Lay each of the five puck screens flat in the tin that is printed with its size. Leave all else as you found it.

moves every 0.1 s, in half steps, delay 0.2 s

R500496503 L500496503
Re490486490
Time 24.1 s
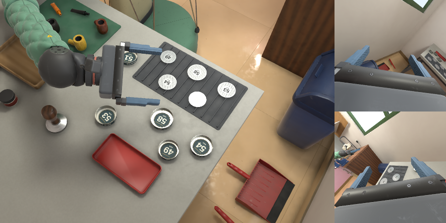C563 R494645347598518501497526404110e377670450 L658649461510531405404479483110e655602636

Re472464485
Re462450483
Re462444480
Re464444479
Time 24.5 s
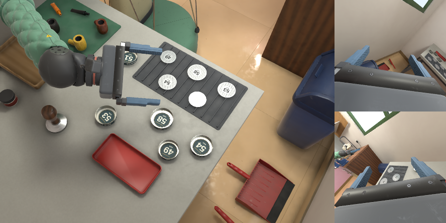C563 R494645347598518502497526404110e372664448 L658649461510531405404479483110e655602636

Re467446479
Re472452479
hold
hold
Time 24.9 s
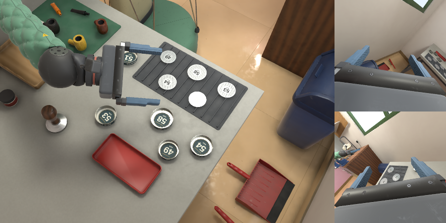C563 R494645347598518501497526404110e364653446 L658649461510531405404479483110e655602636

hold
R510498507500502506500
R524500513500506511500
R542506521501512518500 L498498504
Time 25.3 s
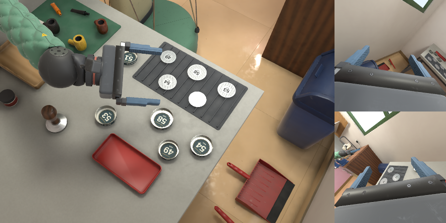C563 R495645347598519501496526404110e363651445 L658649461510531405404479483110e655602636

R554514529503518527500
R565522535505520531500e478394438
R570530536503520533486e502422435
R570538533503520533500e522456436
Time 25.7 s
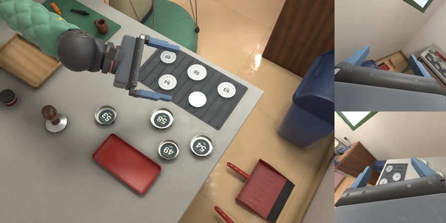C563 R506649352593537491480527406110e358635438 L658649461510531405404479483110e655602636

R570542533503520533473e536468430
R566548532503522533500e546464421
R561552530505522534483e555458413
R560554529503522535500
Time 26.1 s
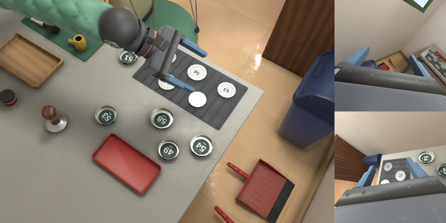C563 R521659359579557480461522411083e363627425 L658649461510531405404479483110e655602636

R556552527503520535491
R546550523503520533500
R540544520503518530500e589416397
R531534518502514523500e583406408
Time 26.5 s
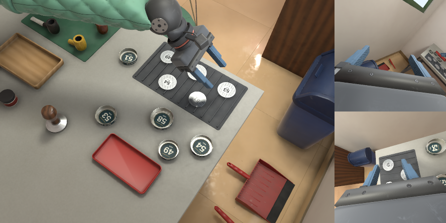C563 R533671364559575471444513418061e377618406 L658650461510531405404479483110e655602636

R518520513501510516500
R508512509501508510500
R501508504503506509500
R498508504501506507500 L499496501
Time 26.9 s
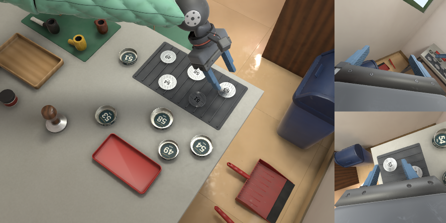C563 R539677366546582467436506424061e390604392 L658649461510531405404479483110e655602636

R501508504500504508500e529504484 L499498501
R504508507501504510500e527532491
R505506506501506510500e521568502
R507510507503506509500
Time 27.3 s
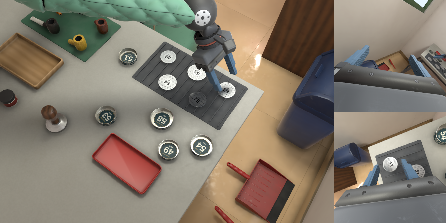C563 R540680366540585467433502426061e396599388 L658649461510531405404479483110e655602636

R504506507
hold
R497496503499500501500
hold
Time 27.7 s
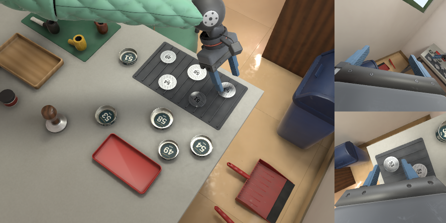C563 R541682367536587467431501428061e397608389 L658649461510531405404479483110e655602636

hold
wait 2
L500496503
R496494504
R496492504
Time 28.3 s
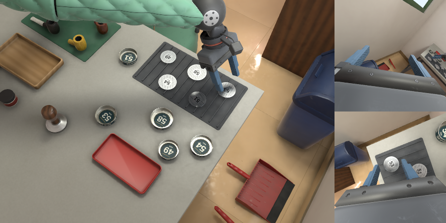C563 R541682367535587466431500428061e397609389 L658649461510531405404479483110e655602636

hold
hold
R497498503
R499506499
R503514494
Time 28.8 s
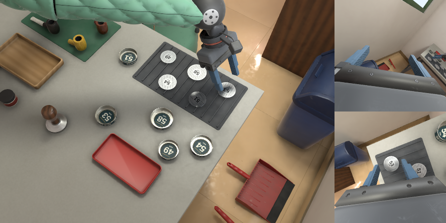C563 R541681367535587466431500428061e397608389 L658649461510531405404479483110e655602636

R506526495
R506532495
R504528499
R500516500
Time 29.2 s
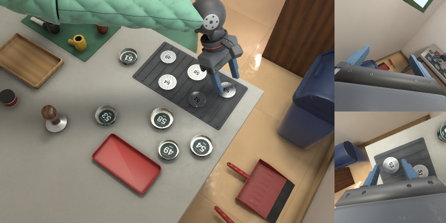C563 R542686366535587466431500428061e398615390 L658649461510531405404479483110e655602636

R499506501
R499502501
hold
hold
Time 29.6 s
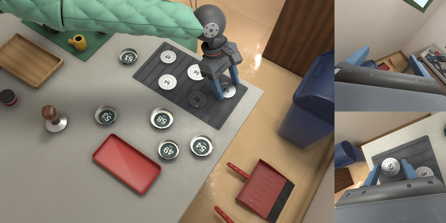C563 R542690366535587466431500428061e399619391 L658649461510531405404479483110e655602636

R497496503500502500486 L499498501
hold
hold
hold
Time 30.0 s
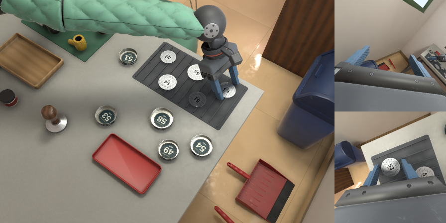C563 R542690365535587466430500428052e399619391 L658649461510531405404479483110e655602636

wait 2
R493484501
R483470499500504500500
R462464495500512500500
R451468491503518500500
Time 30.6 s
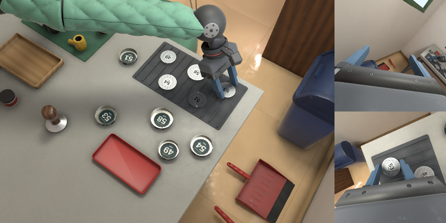C563 R542688365535587466430500428047e398615390 L658649461510531405404479483110e655602636

R465476495
R483490499
R496496501
hold
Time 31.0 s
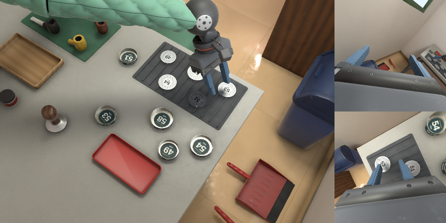C563 R535683364532588465424501435047e395601388 L658649461510531405404479483110e655602636

hold
R500486506500498500500
R505478509499494499514
R518478513497490500500
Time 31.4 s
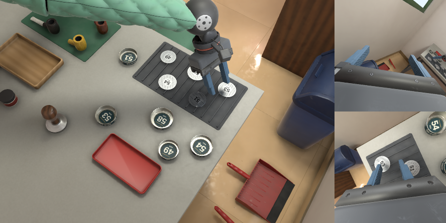C563 R535684364532588465424501435047e395601388 L658649461510531405404479483110e655602636

R528488518497488500500
R528498518499490499500
R517502512499492499500
R507500507
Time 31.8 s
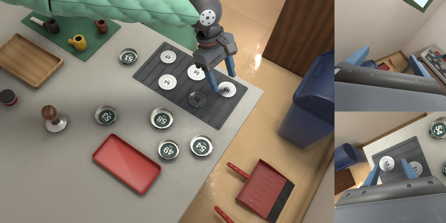C563 R540681367534588466429500429061e397608389 L658649461510531405404479483110e655602636

hold
hold
hold
hold
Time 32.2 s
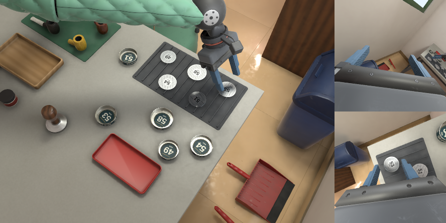C563 R541681368536587466431500428061e397610389 L658649461510531405404479483110e655602636

R500506497
R504516496
R504528496
R504532496
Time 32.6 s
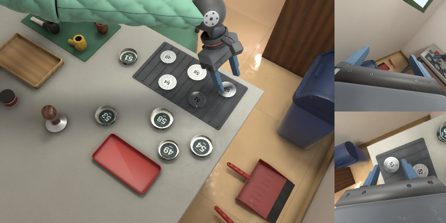C563 R542683367536587466431500428061e398613390 L658649461510531405404479483110e655602636

R501526499
R500514500
R497506500
hold
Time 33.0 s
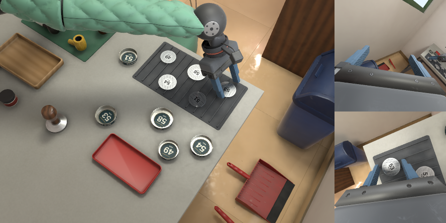C563 R543689366536587466431500428061e399619391 L658649461510531405404479483110e655602636

hold
R500496503500500500486
hold
hold
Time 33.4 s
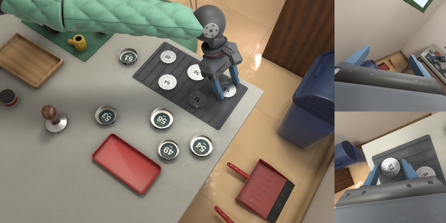C563 R543690366536587466431500428061e399620392 L658649461510531405404479483110e655602636

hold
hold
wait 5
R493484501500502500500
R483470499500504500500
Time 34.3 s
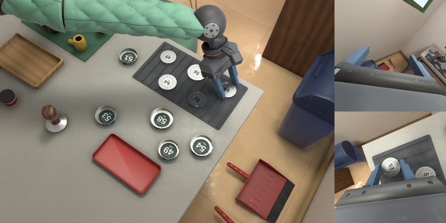C563 R543690366536587467431500428052e399620392 L658649461510531405404479483110e655602636

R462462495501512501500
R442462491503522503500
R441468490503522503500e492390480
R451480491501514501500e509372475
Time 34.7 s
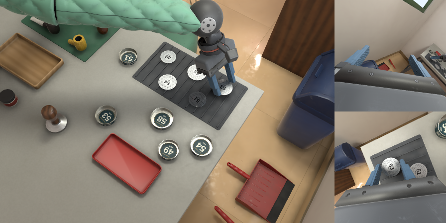C563 R536684365532588465425501434053e395606389 L658649461510531405404479483110e655602636

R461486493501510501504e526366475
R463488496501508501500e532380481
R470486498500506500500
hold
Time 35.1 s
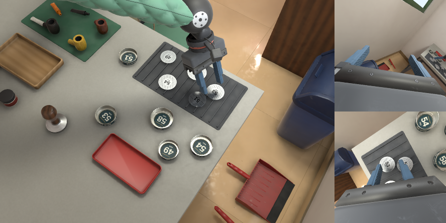C563 R528682363528589463419501441047e401572383 L658650461510531405404479483110e655602636

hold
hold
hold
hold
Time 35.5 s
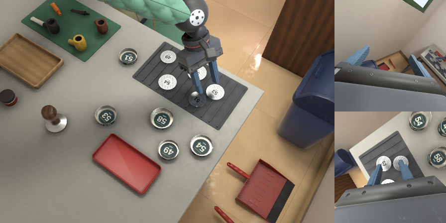C563 R526681363528589463419501442047e403566383 L658649461510531405404479483110e655602636

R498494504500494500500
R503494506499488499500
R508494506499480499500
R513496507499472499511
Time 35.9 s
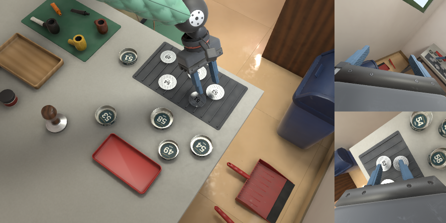C563 R527681363529588464421501439047e403565383 L658649461510531405404479483110e655602636

R514494509497468500500 L499496501
R514496512497466500515e507500496
R512496510499466499500e514492495
R511496509499470499500e511490495
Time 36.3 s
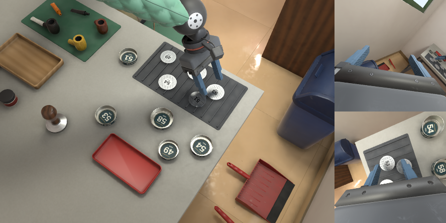C563 R530681364537588470436500423062e405562383 L658649461510531405404479483110e655602636

R505498509499478499500e514498495
R501498504499484499500e510502496
hold
hold
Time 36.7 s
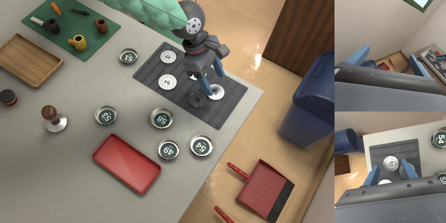C563 R532682365542587476451500413062e407558383 L658649461510531405404479483110e655602636

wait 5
R496496504
hold
hold
hold
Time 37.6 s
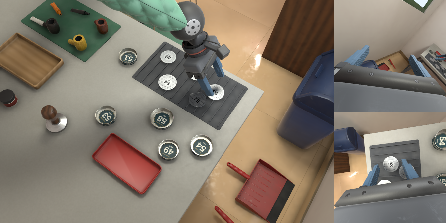C563 R532682365543587476452500413062e407557383 L658649461510531405404479483110e655602636

R503504503
R506512500
R504520499e495560494
R504524499500500500500e510546490
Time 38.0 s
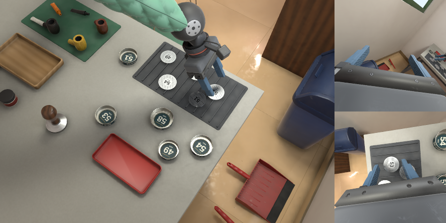C563 R533683365542587476451500413062e406562382 L658649461510531405404479483110e655602636

R503524500e517532489
R499516501e514518492
R497508503e517504492
Re520492492
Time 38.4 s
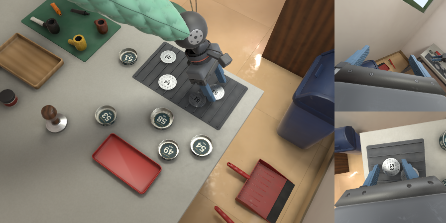C563 R534689364542588477451500413062e406569381 L658649461510531405404479483110e655602636

R494496503
R494496503
hold
hold
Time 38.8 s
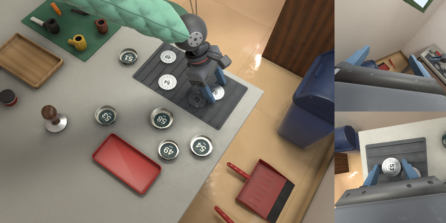C563 R535690364542587477451500413062e406570381 L658649461510531405404479483110e655602636

R494494500500500500485
hold
R496492501
hold
hold
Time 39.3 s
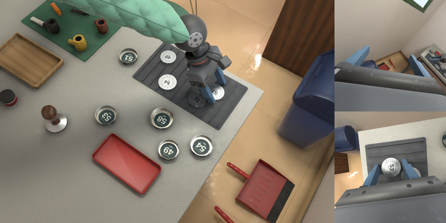C563 R535690364542587477452500413052e407570381 L658649461510531405404479483110e655602636

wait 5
R493492501
hold
hold
hold
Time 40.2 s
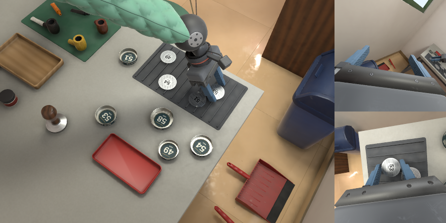C563 R534690364542587477452500413052e406570381 L658649461510531405404479483110e655602636

R490482501e524466494
R483470499500504500500e526438495
R470460498501512501500e524424499
R458464496503520503500e508438506
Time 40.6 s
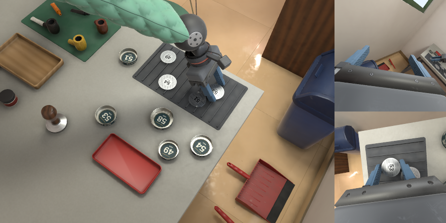C563 R534689364543587477451500413052e408564381 L658649461510531405404479483110e655602636

R444466493503524503500e500442511
R425472491503524503500e494436517
R414472487501526504500e492430521
R404478489503528503500e488436525
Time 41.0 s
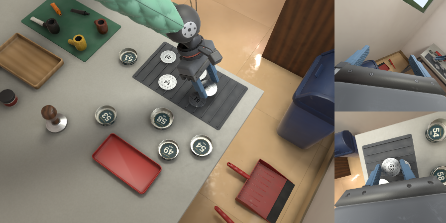C563 R525682362538588473439501421052e408548384 L658649461510531405404479483110e655602636

R397482487503528503500e485438528
R393486485503526503500e485446528
R393490485501524504500e486452526
R393494485501526504500e485460525
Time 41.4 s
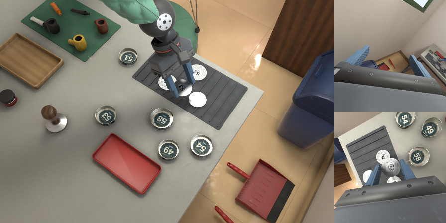C563 R504678359531590468425502434052e403533391 L658649461510531405404479483110e655602636

R393496485503526503500e484466524
R393498485503528503500e485472522
R396500486503528503500e485478519
R407504489503530503500e490488512
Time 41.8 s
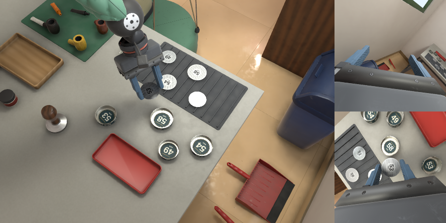C563 R482678356522591465414501449052e398524398 L658649461510531405404479483110e655602636

R422504491503528503500e496492507
R449506496501522504500e501500499
R470502498500514503500
R487500501
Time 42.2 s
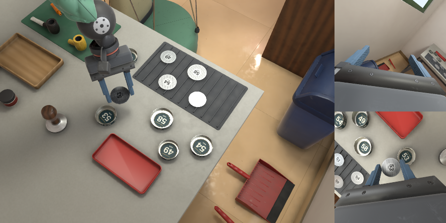C563 R464679353514592463405501467052e395521402 L658649461510531405404479483110e655602636

R494498503500502500500
hold
hold
hold
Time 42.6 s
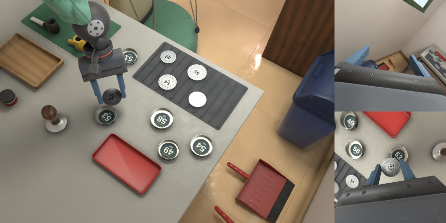C563 R461680353511592462404500472052e395521402 L658649461510531405404479483110e655602636

hold
hold
R503498503
R504498504
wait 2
R499498501
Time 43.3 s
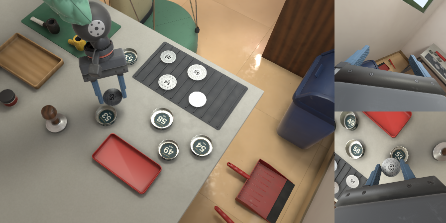C563 R462680353511592463404500472052e395521402 L658649461510531405404479483110e655602636

R493498496504500502500
R489500491511500503500
R486502485515500505500e566476474
R486504483518500505500e582474470 L500498503
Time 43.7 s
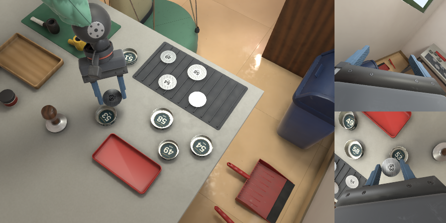C563 R461680351510593466404500472052e399519401 L658649461510531405404479483110e655602636

R485504484520500506500e596474468
R488506487520500506500e606478466
R490504487517500506500
R492506488515500505500e532514481
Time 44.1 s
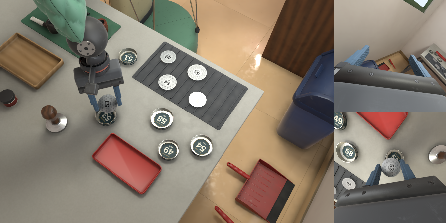C563 R458682347506598479404500472052e416513395 L658649461510531405404479483110e655602636

R492510491521500505500e462548489 L497496503
R492514491528500507500e424576489
R495516494529500508500e433584484
R499514496528500509500
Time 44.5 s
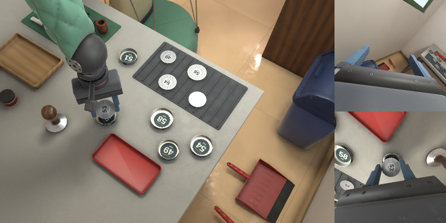C563 R456685345501600495404500472052e413519393 L658649461510531405404479483110e655602636

R501510499521500508500
R503504500514500503510 L504500504
R501500501507500502500
hold
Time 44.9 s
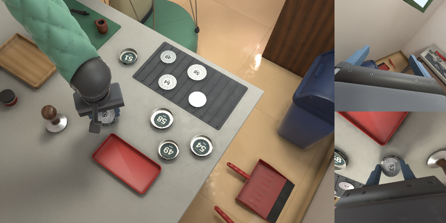C563 R456688343497599511404500472052e407529391 L658650461510531405404479483110e655602636

R497496503 L497496503
hold
hold
hold
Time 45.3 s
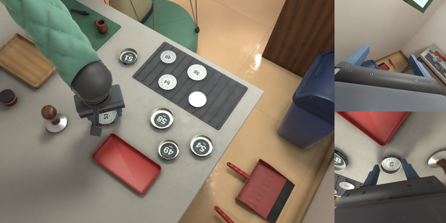C563 R456688344497599512404500472062e407530391 L658649461510531405404479483110e655602636

hold
hold
R501486504494502500500
R505476509487504498500
R525464521479504495500
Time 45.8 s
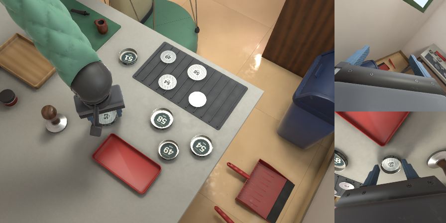C563 R456688343497599511404500472062e407529391 L658649461510531405404479483110e655602637

R544460535473506495500
R557466546475506494500e565444502
R562476549476506495500e572456498
R561484547479504495500
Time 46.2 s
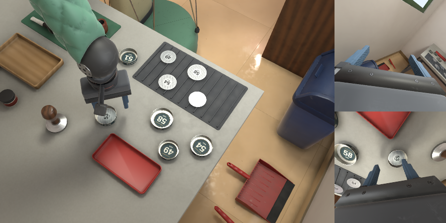C563 R465681349500600494403498476062e418515393 L658649461510531405404479483110e655602637

R558490547482504495500e547488492 L497496500
R558492547485504495500e478524491
R559494548482506495500e434556488
R568496554478506494500e427582481 L496494504
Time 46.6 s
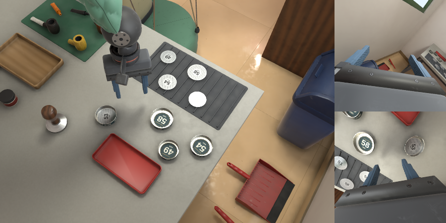C563 R477679359502598481402498479062e425511393 L658650461509531405404479483110e655602636

R577500559475506494500e434606471
R576506557472506493500e447624464
R564510547473506495500 L503500503
R539510529482504495500
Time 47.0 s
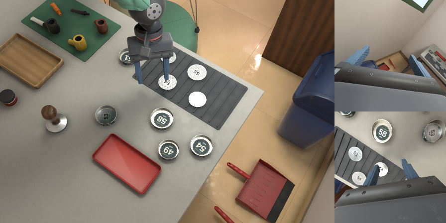C563 R493680370505593464401499484062e411530389 L657649461510531405404479483110e655602636

R519506518487504495500e471578486
hold
hold
hold
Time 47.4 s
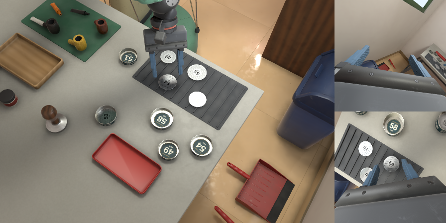C563 R498682374506589455401500487062e406544386 L658649461510531405404479483110e655602636

hold
hold
hold
hold
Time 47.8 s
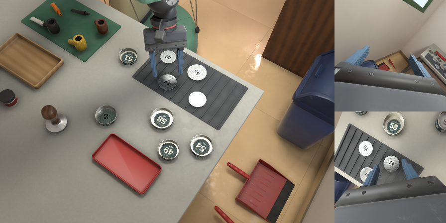C563 R498682374506589455401500487062e406544386 L658649461510531405404479483110e655602636

hold
R500504500
R500514494
R500526492
R499532490
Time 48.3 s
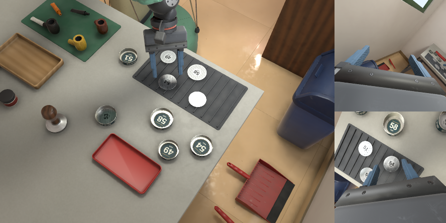C563 R499683373506589455401500487062e405546386 L658649461510531405404479483110e655602636

R499528496
R499516499
R500506503
hold
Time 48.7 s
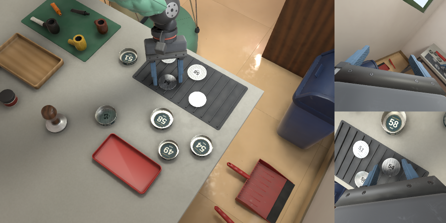C563 R499690371506589455401500487062e404554385 L658649461510531405404479483110e655602636

hold
R499496501500500500486
hold
hold
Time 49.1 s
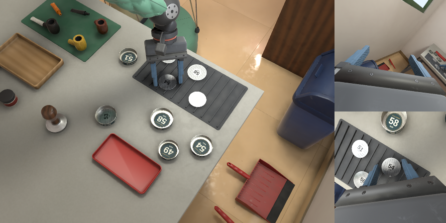C563 R499690372506589455401500487062e404554385 L658649461510531405404479483110e655602636

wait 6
R497496503
hold
hold
hold
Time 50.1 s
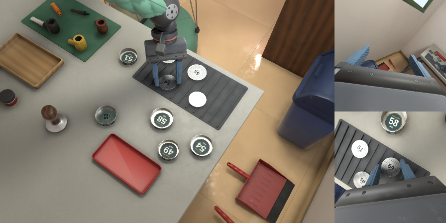C563 R498690372506589455401500487053e404554385 L658649461510531405404479483110e655602636

R501480499
R506464489500498500500
R517452465503496500500e516464502
R526452440504494502500e518468499
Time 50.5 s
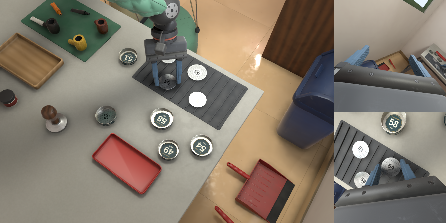C563 R499687370506589455401500486053e404551385 L658649461510531405404479483110e655602636

R535458418507494502500e516490496
R541470404506494500500e510518490
R543482399506494500500e508544485
R543488399504494502500e506566480
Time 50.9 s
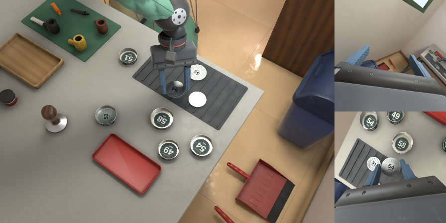C563 R506679354507591459402500482053e408545385 L658649461510531405404479483110e655602636

R538496412503496500500e506576480
R533500425504496499500e498592483
R526502443503496500500e493592487
R515502461503496500500e507562487
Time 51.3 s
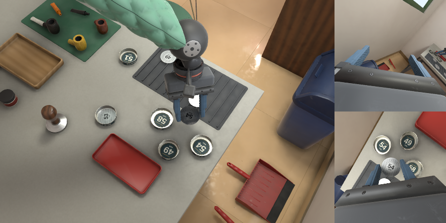C563 R515679334508593463402500479053e408557382 L658649461510531405404479483110e655602636

R505502482
R499496496
hold
R496492504
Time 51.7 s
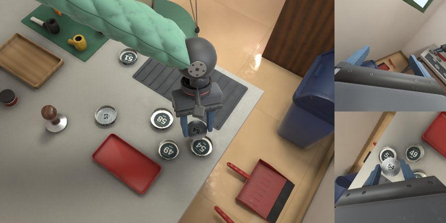C563 R517681328508593465403500477053e407567381 L658649461510531405404479483110e655602636

hold
hold
hold
hold
hold
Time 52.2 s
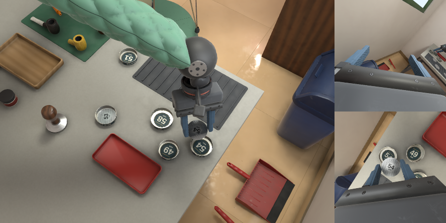C563 R518681328508593465403500477053e407567381 L658649461510531405404479483110e655602637

R491492503
R490490504
R491492503
hold
hold
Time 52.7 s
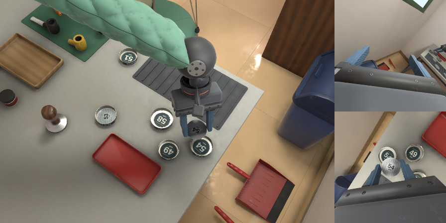C563 R517680328509593465403500477053e406568382 L658649461510531405404479483110e655602636

hold
R497494497506500503500
R502498490513500505500
R508504482522500506500
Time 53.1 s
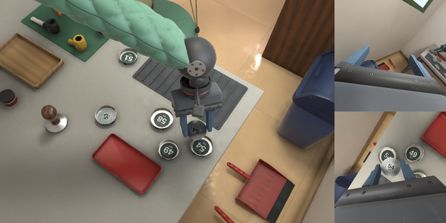C563 R517680328508594466403500477053e407566381 L658649461510531405404479483110e655602636

R509510478531500507500
R511514479535500508500
R509516483537500507500
R506516489535500508500
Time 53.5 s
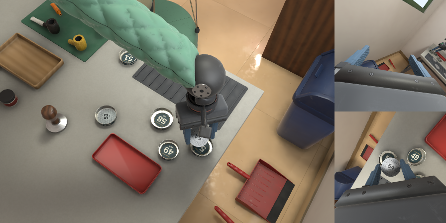C563 R519683323503599486403499477053e422557377 L658649461510531405404479483110e655602636

R502514493532500508500 L497496503
R500510497524500505500
R500506500516500502513
hold
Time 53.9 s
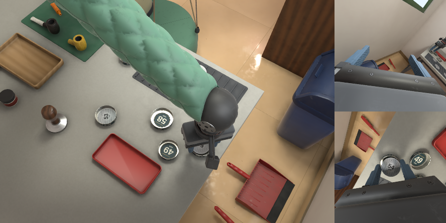C563 R521688321498600508403500477053e434558374 L658649461510531405404479483110e655602636

hold
hold
hold
L500498503
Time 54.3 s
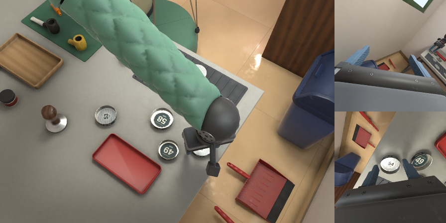C563 R521688321498599512403500476066e436559373 L658649461510531405404479483110e655602637

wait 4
R500496503
R501496504
hold
R500494503
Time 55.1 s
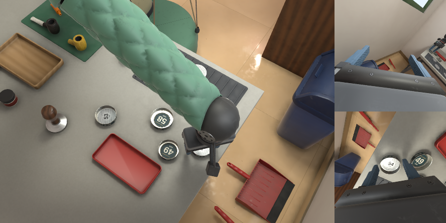C563 R521688321498599511403500477066e436559373 L658649461510531405404479483110e655602637

hold
hold
R497486506494500500500
R497476514490502498500e491496503
R496464537482502495500e454502510
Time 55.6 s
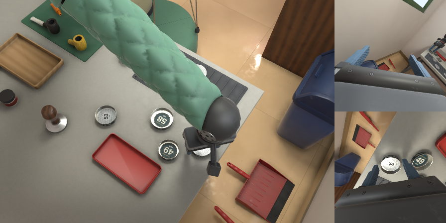C563 R521688321497599510403500477066e436558373 L658649461510531405404479483110e655602637

R495460562476500495500e433502516
R496464586473500495500e436508516
R497472596476502495500
R497482602479502495500 L500500500
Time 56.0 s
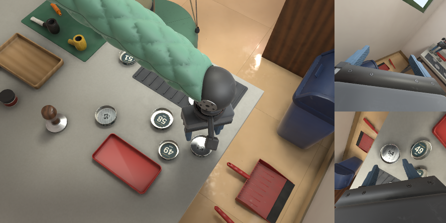C563 R521681332501600495403500477066e419560377 L658649461510531405404479483110e655602637

R495486603479500495500
R494490605479500495500
R491492602480502497500e464546512
R490496603480502497500e477544508
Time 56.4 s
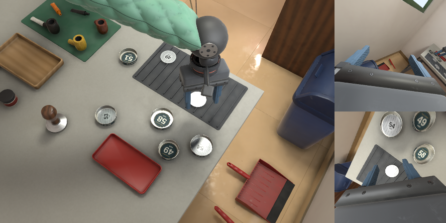C563 R521679354504598479402500478066e405570382 L658649461510531405404479483110e655602636

R490500600479502495500
R492504593479500495500e543440481
R495508585479500495500e573410470
R497506558483500497500e570426472
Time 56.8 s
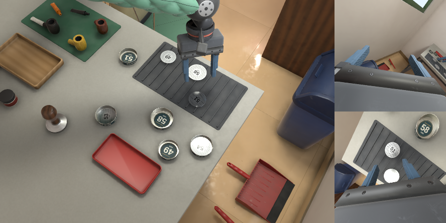C563 R520680374507593464402500479066e401577383 L658649461510531405404479483110e655602636

R496506537489500497500e556454480 L500498503
R495500515e539472488
R496498504499500499500e523484492
R496496501e519488493
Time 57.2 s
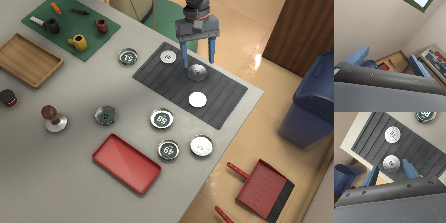C563 R521682383509589455402500479066e409569380 L658649461510531405404479483110e655602636

Re521486494
hold
hold
hold
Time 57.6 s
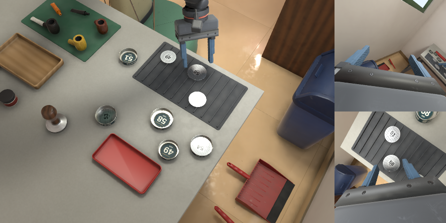C563 R520682383510589455402500479066e410569380 L658649461510531405404479483110e655602636

hold
hold
hold
hold
R494496500
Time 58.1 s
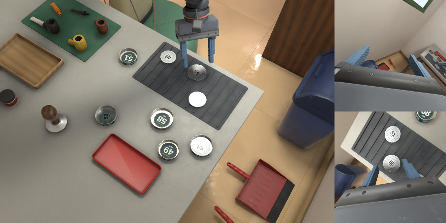C563 R520682383509589455402500479066e409569380 L658649461510531405404479483110e655602636

hold
hold
hold
R499502496
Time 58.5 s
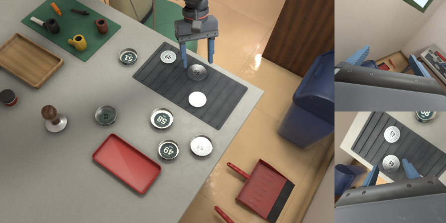C563 R520682383509589456402500480066e409570380 L658649461510531405404479483110e655602636

R500512492
R499526490
R499532493
R499524496
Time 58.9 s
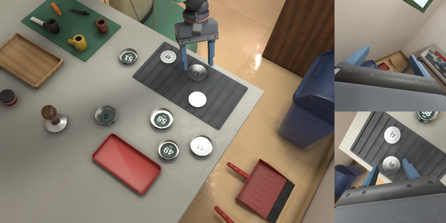C563 R520685381509589455402500480066e412568379 L658649461510531405404479483110e655602636

R497514500
R497506503
R499500501
hold
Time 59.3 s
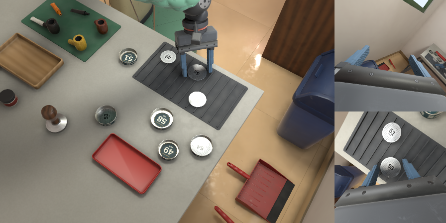C563 R520690380509589455402500480066e417566377 L658649461510531405404479483110e655602636

hold
R497496503499500501486
hold
R499496501500500500500
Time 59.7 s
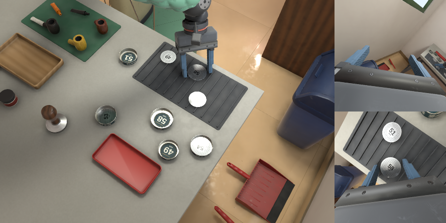C563 R521690380509589455402500480058e417566377 L658649461510531405404479483110e655602636

hold
hold
hold
hold
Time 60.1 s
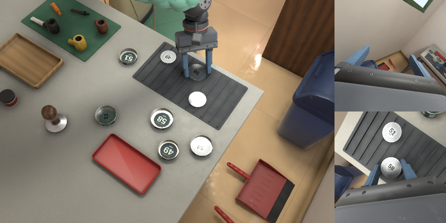C563 R521690380509589455402500480057e418566377 L658649461510531405404479483110e655602636

hold
R500496503
hold
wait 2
R497482500
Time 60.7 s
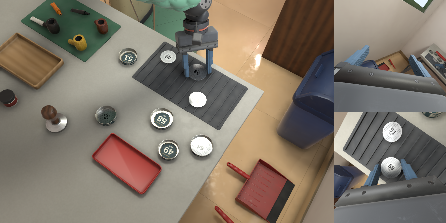C563 R521690380509589455402500480057e418566377 L658649461510531405404479483110e655602636

R493468496500502500500
R485462484500506500500
R477462475503510500500e438546522
R475464471503512500500e421586533
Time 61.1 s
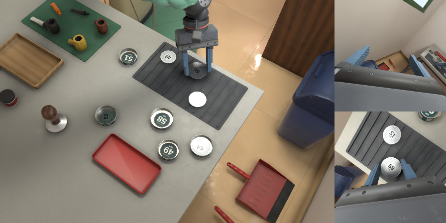C563 R520686379508589456402500481057e410569380 L658649461510531405404479483110e655602636

R470470465503514500500e422604540
R465476456503514500500e439586538
R462478451503512500500e458550531
R455484443504514502500e464550531
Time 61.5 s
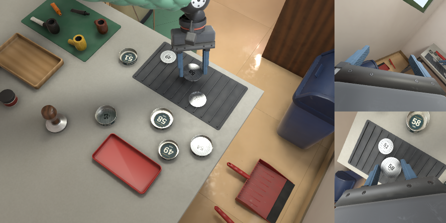C563 R515680371505591458400501490057e391594390 L658649461510531405404479483110e655602636

R450486432504516502500e466558534
R447496429504518502500e475542526
R452502435504518499500e488518514
R463506452503516500500e499502501
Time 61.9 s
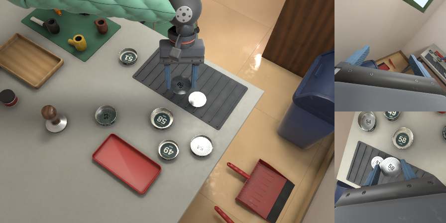C563 R505678357500592461400500501057e381608399 L658649461510531405404479483110e655602636

R477506472503512500500e507496493
R490502490501508501500e513492488
Re510488488
hold
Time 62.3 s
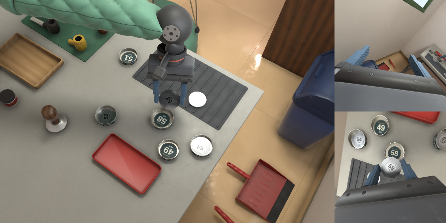C563 R499680350496593464401500511057e380610401 L658649461510531405404479483110e655602636

R497496503
hold
hold
hold
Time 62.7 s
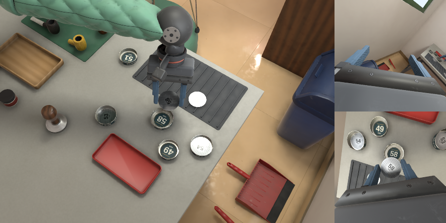C563 R499680350496593464401500511057e380610401 L658649461510531405404479483110e655602636

hold
hold
R501496504
hold
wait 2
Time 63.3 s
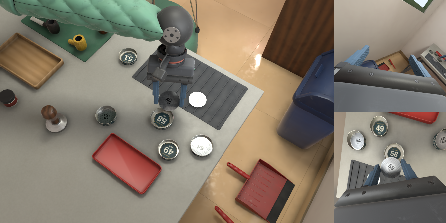C563 R499680350496593464401500511057e380610401 L658649461510531405404479483110e655602636

R493498496506500497500
R488500487514500498500
R484506477523500498500
R482510473530500497500
R484516474535500497500
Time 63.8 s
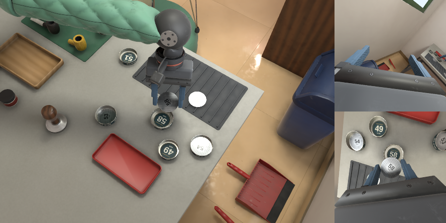C563 R498681348497595470401500511057e380611401 L658649461510531405404479483110e655602636

R486518480537500495500e528470471
R492518486535498497500
R493518493533500497500
R496510496524500496500
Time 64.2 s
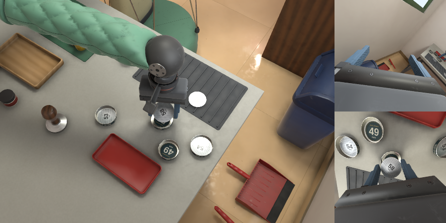C563 R495685342499600495401500511057e383608398 L658649461510531405404479483110e655602636

R496506498517500498510
R499500501507500499508
R498496504
hold
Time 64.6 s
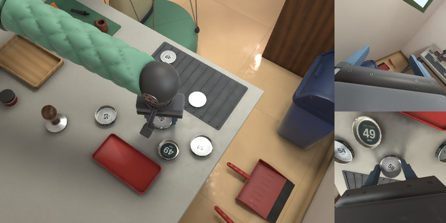C563 R494688340501599512401500511067e386606395 L658649461510531405404479483110e655602636

hold
hold
R501486504496500501500
R504476507487502501500
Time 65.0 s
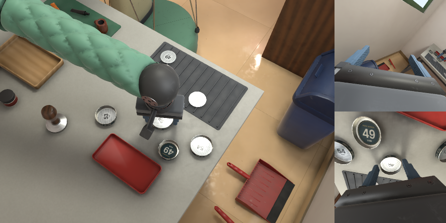C563 R494688341501599512401500511065e386606396 L658649461510531405404479483110e655602636

R516464517477504502500
R530460526470504503500
R550460538464504506500
R559472548464506506494
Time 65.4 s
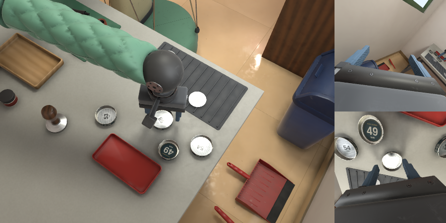C563 R498682343499600497401500513065e384607397 L658649461510531405404479483110e655602636

R558482544469506505500
R544490535476504504500
R536492529480502502500
R533496532480502502500e599352442
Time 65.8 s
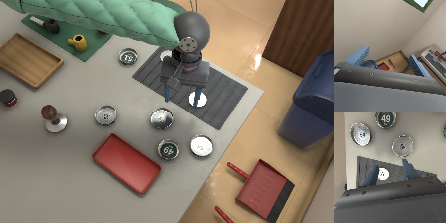C563 R510679351495597475402499517065e392593389 L658649461509531405404479483110e655602636

R534500534476504504500e626342442
R537506534474504505500
R530506526480502502500
R519506518486502502500
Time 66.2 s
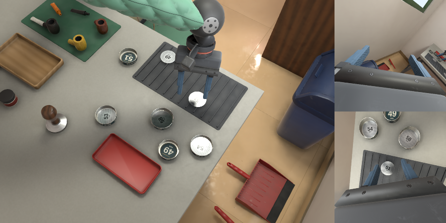C563 R517680357491591459402499520059e412567379 L658649461510531405404479483110e655602636

R504502510493502501500 L496496501
hold
R497496503499500499500
hold
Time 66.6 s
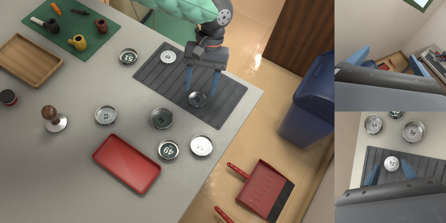C563 R520682359489588453402500521059e421561377 L658649461510531405404479483110e655602636

L501498504
hold
hold
hold
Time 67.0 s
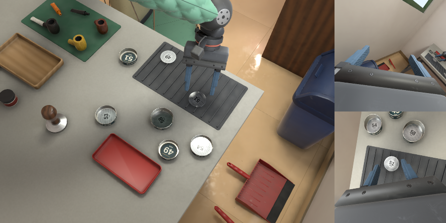C563 R520682360490587453402500521059e422561376 L658649461510531405404479483110e655602636

hold
hold
hold
R496494501
hold
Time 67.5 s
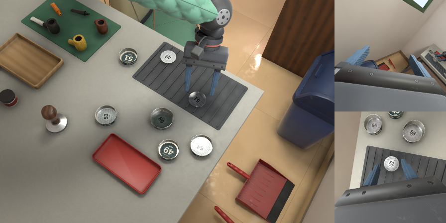C563 R520682359490587453402500521059e421561377 L658649461510531405404479483110e655602636

hold
hold
R497506497
R496514493
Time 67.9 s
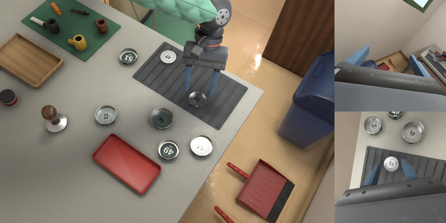C563 R520681359490587453402500521059e421562377 L658649461510531405404479483110e655602636

R496526490
R495530491
R496526496
R497514500
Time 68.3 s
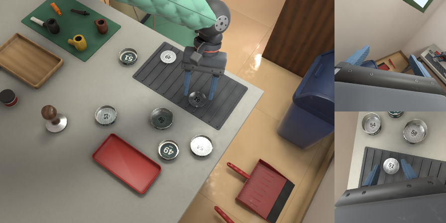C563 R519687357490587453402500521059e424562376 L658649461510531405404479483110e655602636

R500506503
hold
R499498501
hold
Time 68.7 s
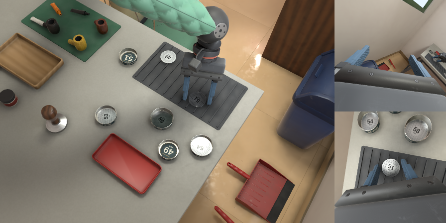C563 R519690357490587453402500521059e426562375 L658649461510531405404479483110e655602636

R499496501500500500486 L499498501
hold
hold
hold
hold
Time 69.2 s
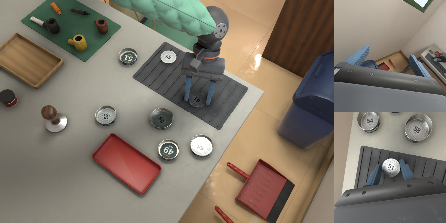C563 R519690357490588453402500521050e426562375 L658649461510531405404479483110e655602636

hold
R494482505
R488470511503498500500
R477464522506496500500
R467464529507494499500
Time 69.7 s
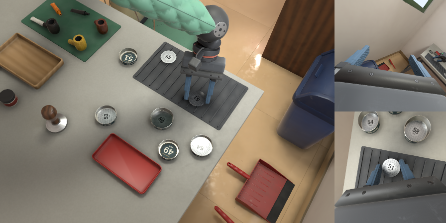C563 R518688358490588453402500520050e422563376 L658649461510531405404479483110e655602636

R462468533507492499500
R464476531506494500500
R468484530504494502500
R472488526504496502500e441586534
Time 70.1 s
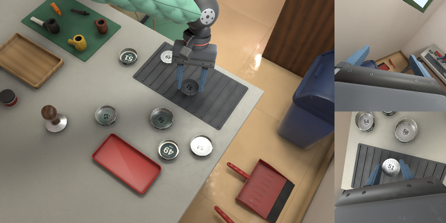C563 R512682364493590458401500515050e401579384 L658649461510531405404479483110e655602636

R471490527504496499500e451568535
R468490530503496500500e459540530
R461488540504494502500e455552540
R449488551508492500500e440568559
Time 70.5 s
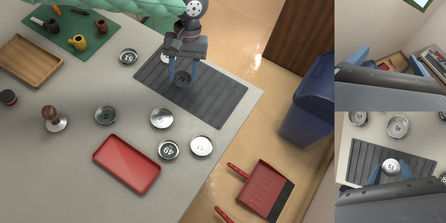C563 R507680369495592460401499512050e387600394 L658649461510531405404479483110e655602636

R436490560510492499500e428572576
R431492567508492500500e430560580
R431494570508492500500e435546580
R428498573510490499500e432536588
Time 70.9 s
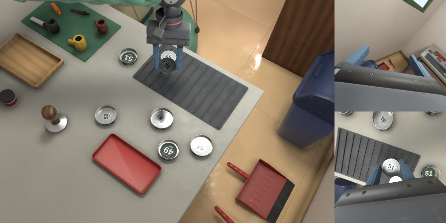C563 R495678381497594466400499506050e371616411 L658649461510531405404479483110e655602636

R431502570511490500500e436542593
R439504563511490500500e452566603
R449508551511490500500e467574597
R465508536508492500500e482556569
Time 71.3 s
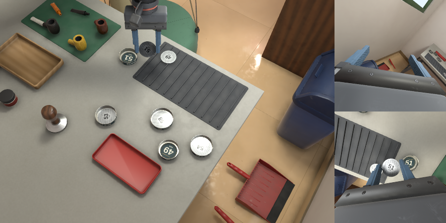C563 R481679395500596473400499499050e357627433 L658649461510531405404479483110e655602636

R481504521506494500500e495532535
R493500510
L500498503
hold
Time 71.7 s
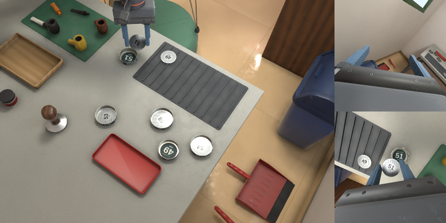C563 R476680400501597478400500494050e353635445 L658649461510531405404479483110e655602636

hold
hold
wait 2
R503500503 L500498503
hold
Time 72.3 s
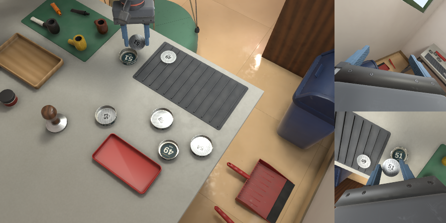C563 R475680400501597478400500494050e353635445 L658649461510531405404479483110e655602636

hold
hold
R492498497503500500500
R485500492508500500500
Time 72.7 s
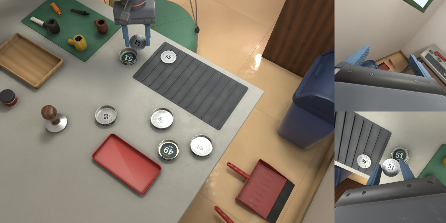C563 R476681400501597478400500494050e354635445 L658649461510531405404479483110e655602636

R475506488517500501500
R471510484523500501500
R472516482527500502500
R479520484527500502500
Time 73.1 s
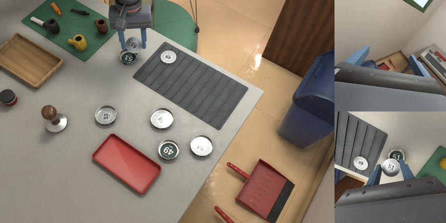C563 R472683397501599488400500494050e353635447 L658649461510531405404479483110e655602636

R488520490527500502500
R493518496524500502500
R496510498516500502500
R497506500508500500510
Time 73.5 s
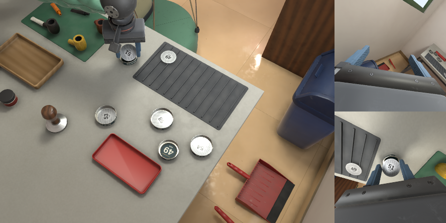C563 R469687395499600508400500494050e354635444 L658649461510531405404479483110e655602636

R499500501504500499507
hold
hold
hold
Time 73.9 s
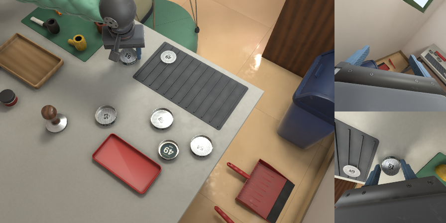C563 R468688394500599512400500494057e355635443 L658649461510531405404479483110e655602636

hold
R501488501494500500500
R506478503489500500500
R521466505480500499500e503490483
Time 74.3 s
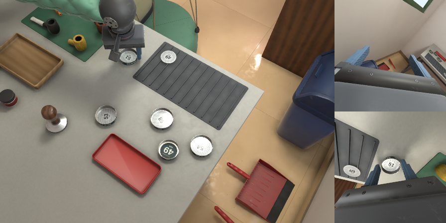C563 R468688394500599511400500494057e355635443 L658649461510531405404479483110e655602636

R537460507472500499500e511488471
R559464507468500498500e524490453
R578472509465500498500
R587482511465500498500
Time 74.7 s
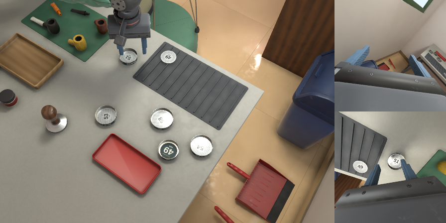C563 R476681395500600492400500494057e356634439 L658649461510531405404479483110e655602636

R586492513463500496500
R573502511465500498500
R556508510470500498500e555474424
R535508508479500498500
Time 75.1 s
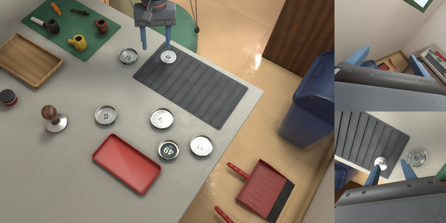C563 R494680396501594467400499494057e367631422 L658650461510531405404479483110e655602636

R520506506486500497500
R507502504493500498500
L499496501
hold
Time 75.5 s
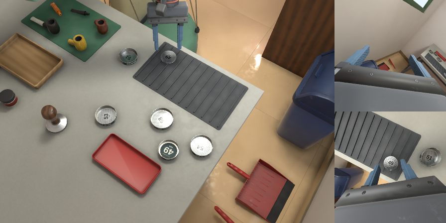C563 R499682397502590456400500495057e372628416 L658649461510531405404479483110e655602636

R499498501
L500498503
hold
hold
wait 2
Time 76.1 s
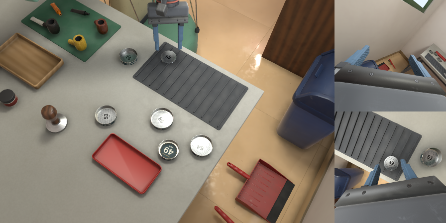C563 R499682397502590457400500495057e372628416 L658649461510531405404479483110e655602636

hold
hold
R497496503
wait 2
R499498501
hold
R500506497
R499514493
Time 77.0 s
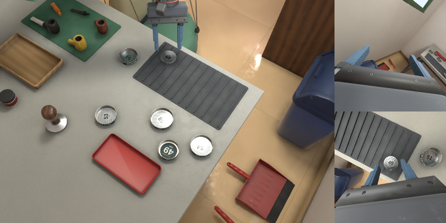C563 R499682397502590457400500495057e372628416 L658649461510531405404479483110e655602636

R499526490
R499532493
R499526496e509500492
R500516500
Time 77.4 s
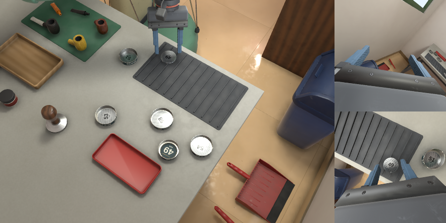C563 R499686395502590457400500495057e372629416 L658649461510531405404479483110e655602636

R500506503
R499502501
hold
hold
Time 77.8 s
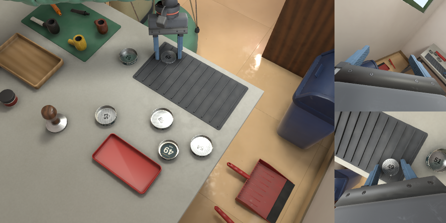C563 R499690395502590457400500495057e372629416 L658649461510531405404479483110e655602636

R500496503499500499486
hold
hold
hold
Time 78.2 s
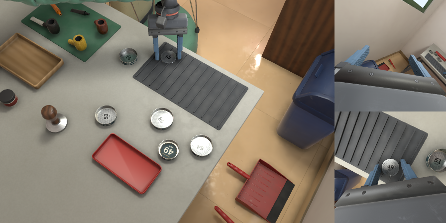C563 R499690395503590456400500495048e372630417 L658649461510531405404479483110e655602636

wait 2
R499482496
R498468486501500501500
R498458460503498500500
R499458432504498502500
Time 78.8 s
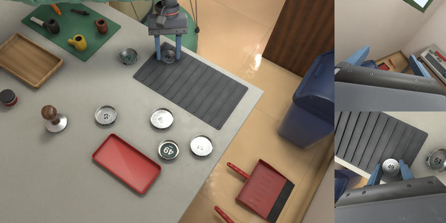C563 R499688394503590456400500495048e372629416 L658649461510531405404479483110e655602636

R498464411504498502500e511478476
R499470400503498500500e514476474
R498478395503500500500e516480474
R499482394503500500500e521478470
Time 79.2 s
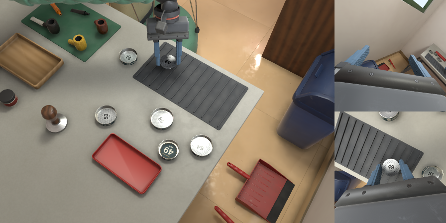C563 R499681379503591459400500493048e372626414 L658649461510531405404479483110e655602636

R499486394503498500500e525474465
R499490394e528472463
R498494395503498500500e531468460
R499496394e535464456
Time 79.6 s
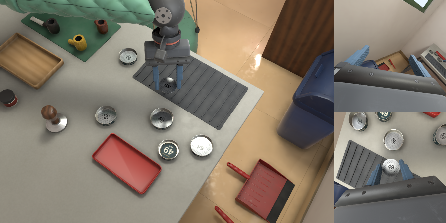C563 R499679356503592462400500492048e376622409 L658649461510531405404479483110e655602636

R497500404503500500500e535460456
R498502414503500500500e534458457
R498504439503498500500
R498502463
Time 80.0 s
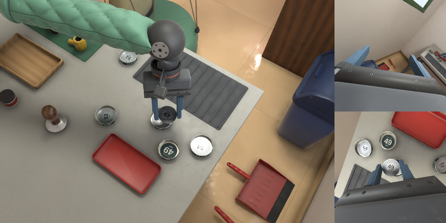C563 R498679333503594465400500492048e381615402 L658649461510531405404479483110e655602636

R498500486 L498496504
hold
hold
hold
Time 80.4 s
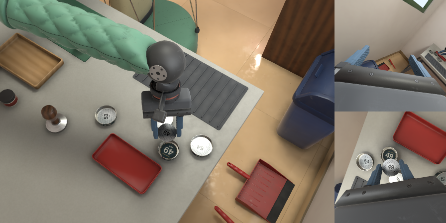C563 R498681326503594466400500491048e383613400 L658649461510531405404479483110e655602636

hold
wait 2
R500494503
hold
hold
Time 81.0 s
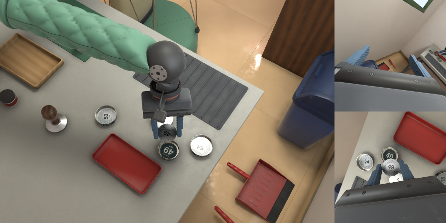C563 R498681326503594466400500491048e383613400 L658649461510531405404479483110e655602636

hold
R500498497506500500500
R500502489514500500500
R502506482524500502500
R502510479528500504500
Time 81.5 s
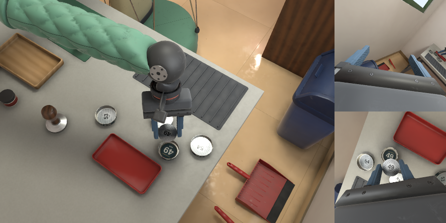C563 R499681325503595468400500491048e385611398 L658649461510531405404479483110e655602636

R501506483524500502500
R497504491520500501500
R494504497517500501500
R493500496514500500500
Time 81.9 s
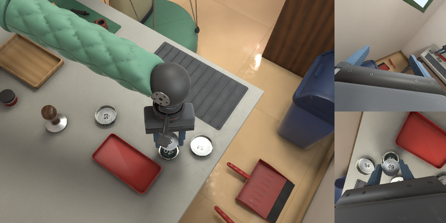C563 R499684321501599486400500491048e392601390 L658650461510531405404479483110e655602636

R492502497516500502500
R493508496521500502500e524582502
R496514498524500502500e531616507
R499514501521500502500
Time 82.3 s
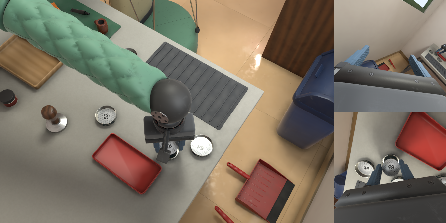C563 R499685319500600498400500491048e397599387 L658649461510531405404479483110e655602636

R500506503516500502510
R498500504508500500509
R498498504
hold
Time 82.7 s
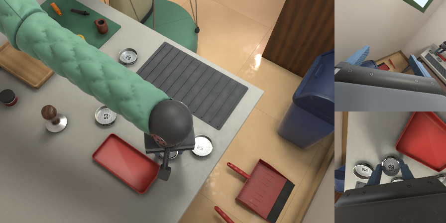C563 R499688318499599512400500491048e401611388 L658649461510531405404479483110e655602637

hold
hold
hold
hold
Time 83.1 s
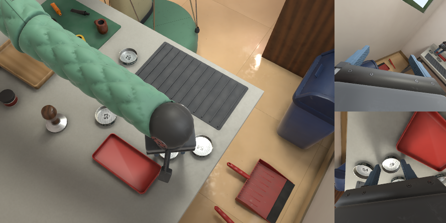C563 R500689318499599513400500491057e401611388 L658649461510531405404479483110e655602637

hold
R493494504
hold
hold
hold
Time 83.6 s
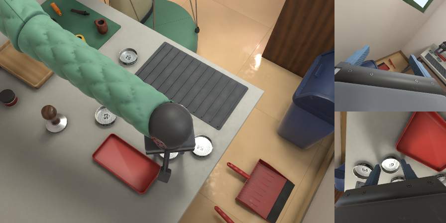C563 R499688318499599512400500491057e400611388 L658649461510531405404479483110e655602636

R497486503494500500500
R497476503489500500500
R496468504484500498500
R494466505483500499500e492452494
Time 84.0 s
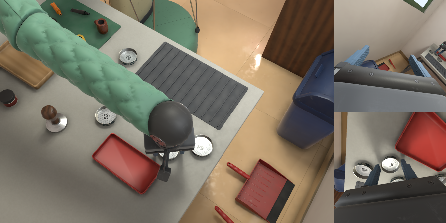C563 R499687318499600509400500491057e399607388 L658649461510531405404479483110e655602636

R493464507483500499500e495414489
R494464508484500498515e508374482
R495468510484498498500e522364482
R494468508486500497500e533372488
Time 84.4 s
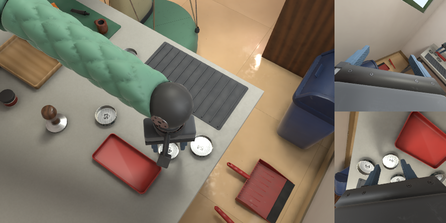C563 R499681319500600497400500491058e398583385 L658649461510531405404479483110e655602636

R494470511487500498500e524416496
R497468511487500498500
R497472511487500498500
R497474511487500498517
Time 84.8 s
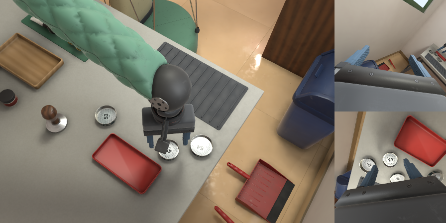C563 R499675320501599487400499491072e404557384 L658649461510531405404479483110e655602636

R499460517479500498500
R496442525469500496528
R496434534466498496500
R495438535468498498500
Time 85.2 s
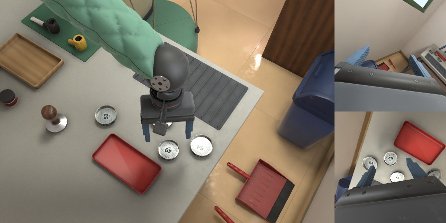C563 R498668322502596472400500491100e406541387 L658649461510531405404479483110e655602636

R496456528475500496500
R498472518483500497500
R498486510492500500500
hold
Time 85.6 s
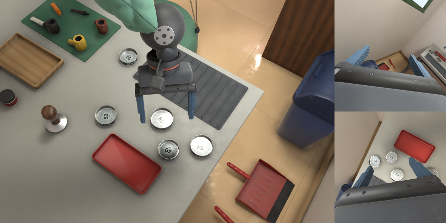C563 R498659328505589454400501491100e405529392 L658649461510531405404479483110e655602636

hold
R498494504
hold
hold
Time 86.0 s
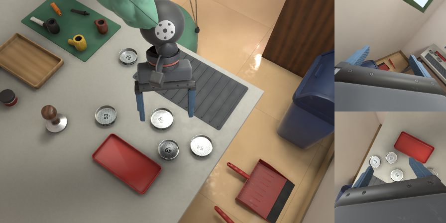C563 R498658328504588453400500491100e405528392 L658649461510531405404479483110e655602636

R500496503
R501496501
hold
R500496503
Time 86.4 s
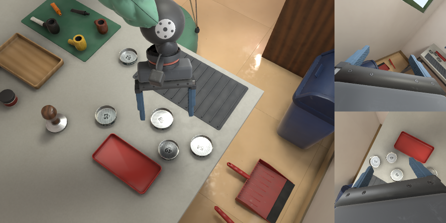C563 R498658328504588453400500491100e405529392 L658649461510531405404479483110e655602636

hold
hold
hold
hold
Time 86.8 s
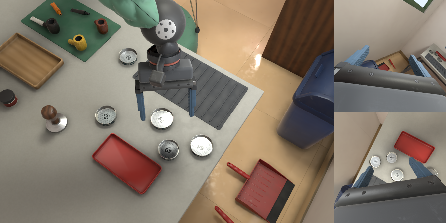C563 R498658328504588453400500491100e405529392 L658649461510531405404479483110e655602636

hold
hold
hold
hold
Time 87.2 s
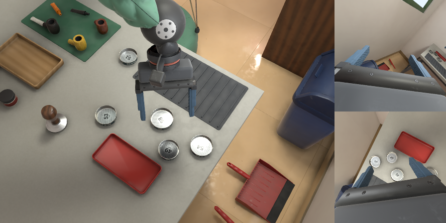C563 R498658328504588453400500491100e405529392 L658649461510531405404479483110e655602636

done
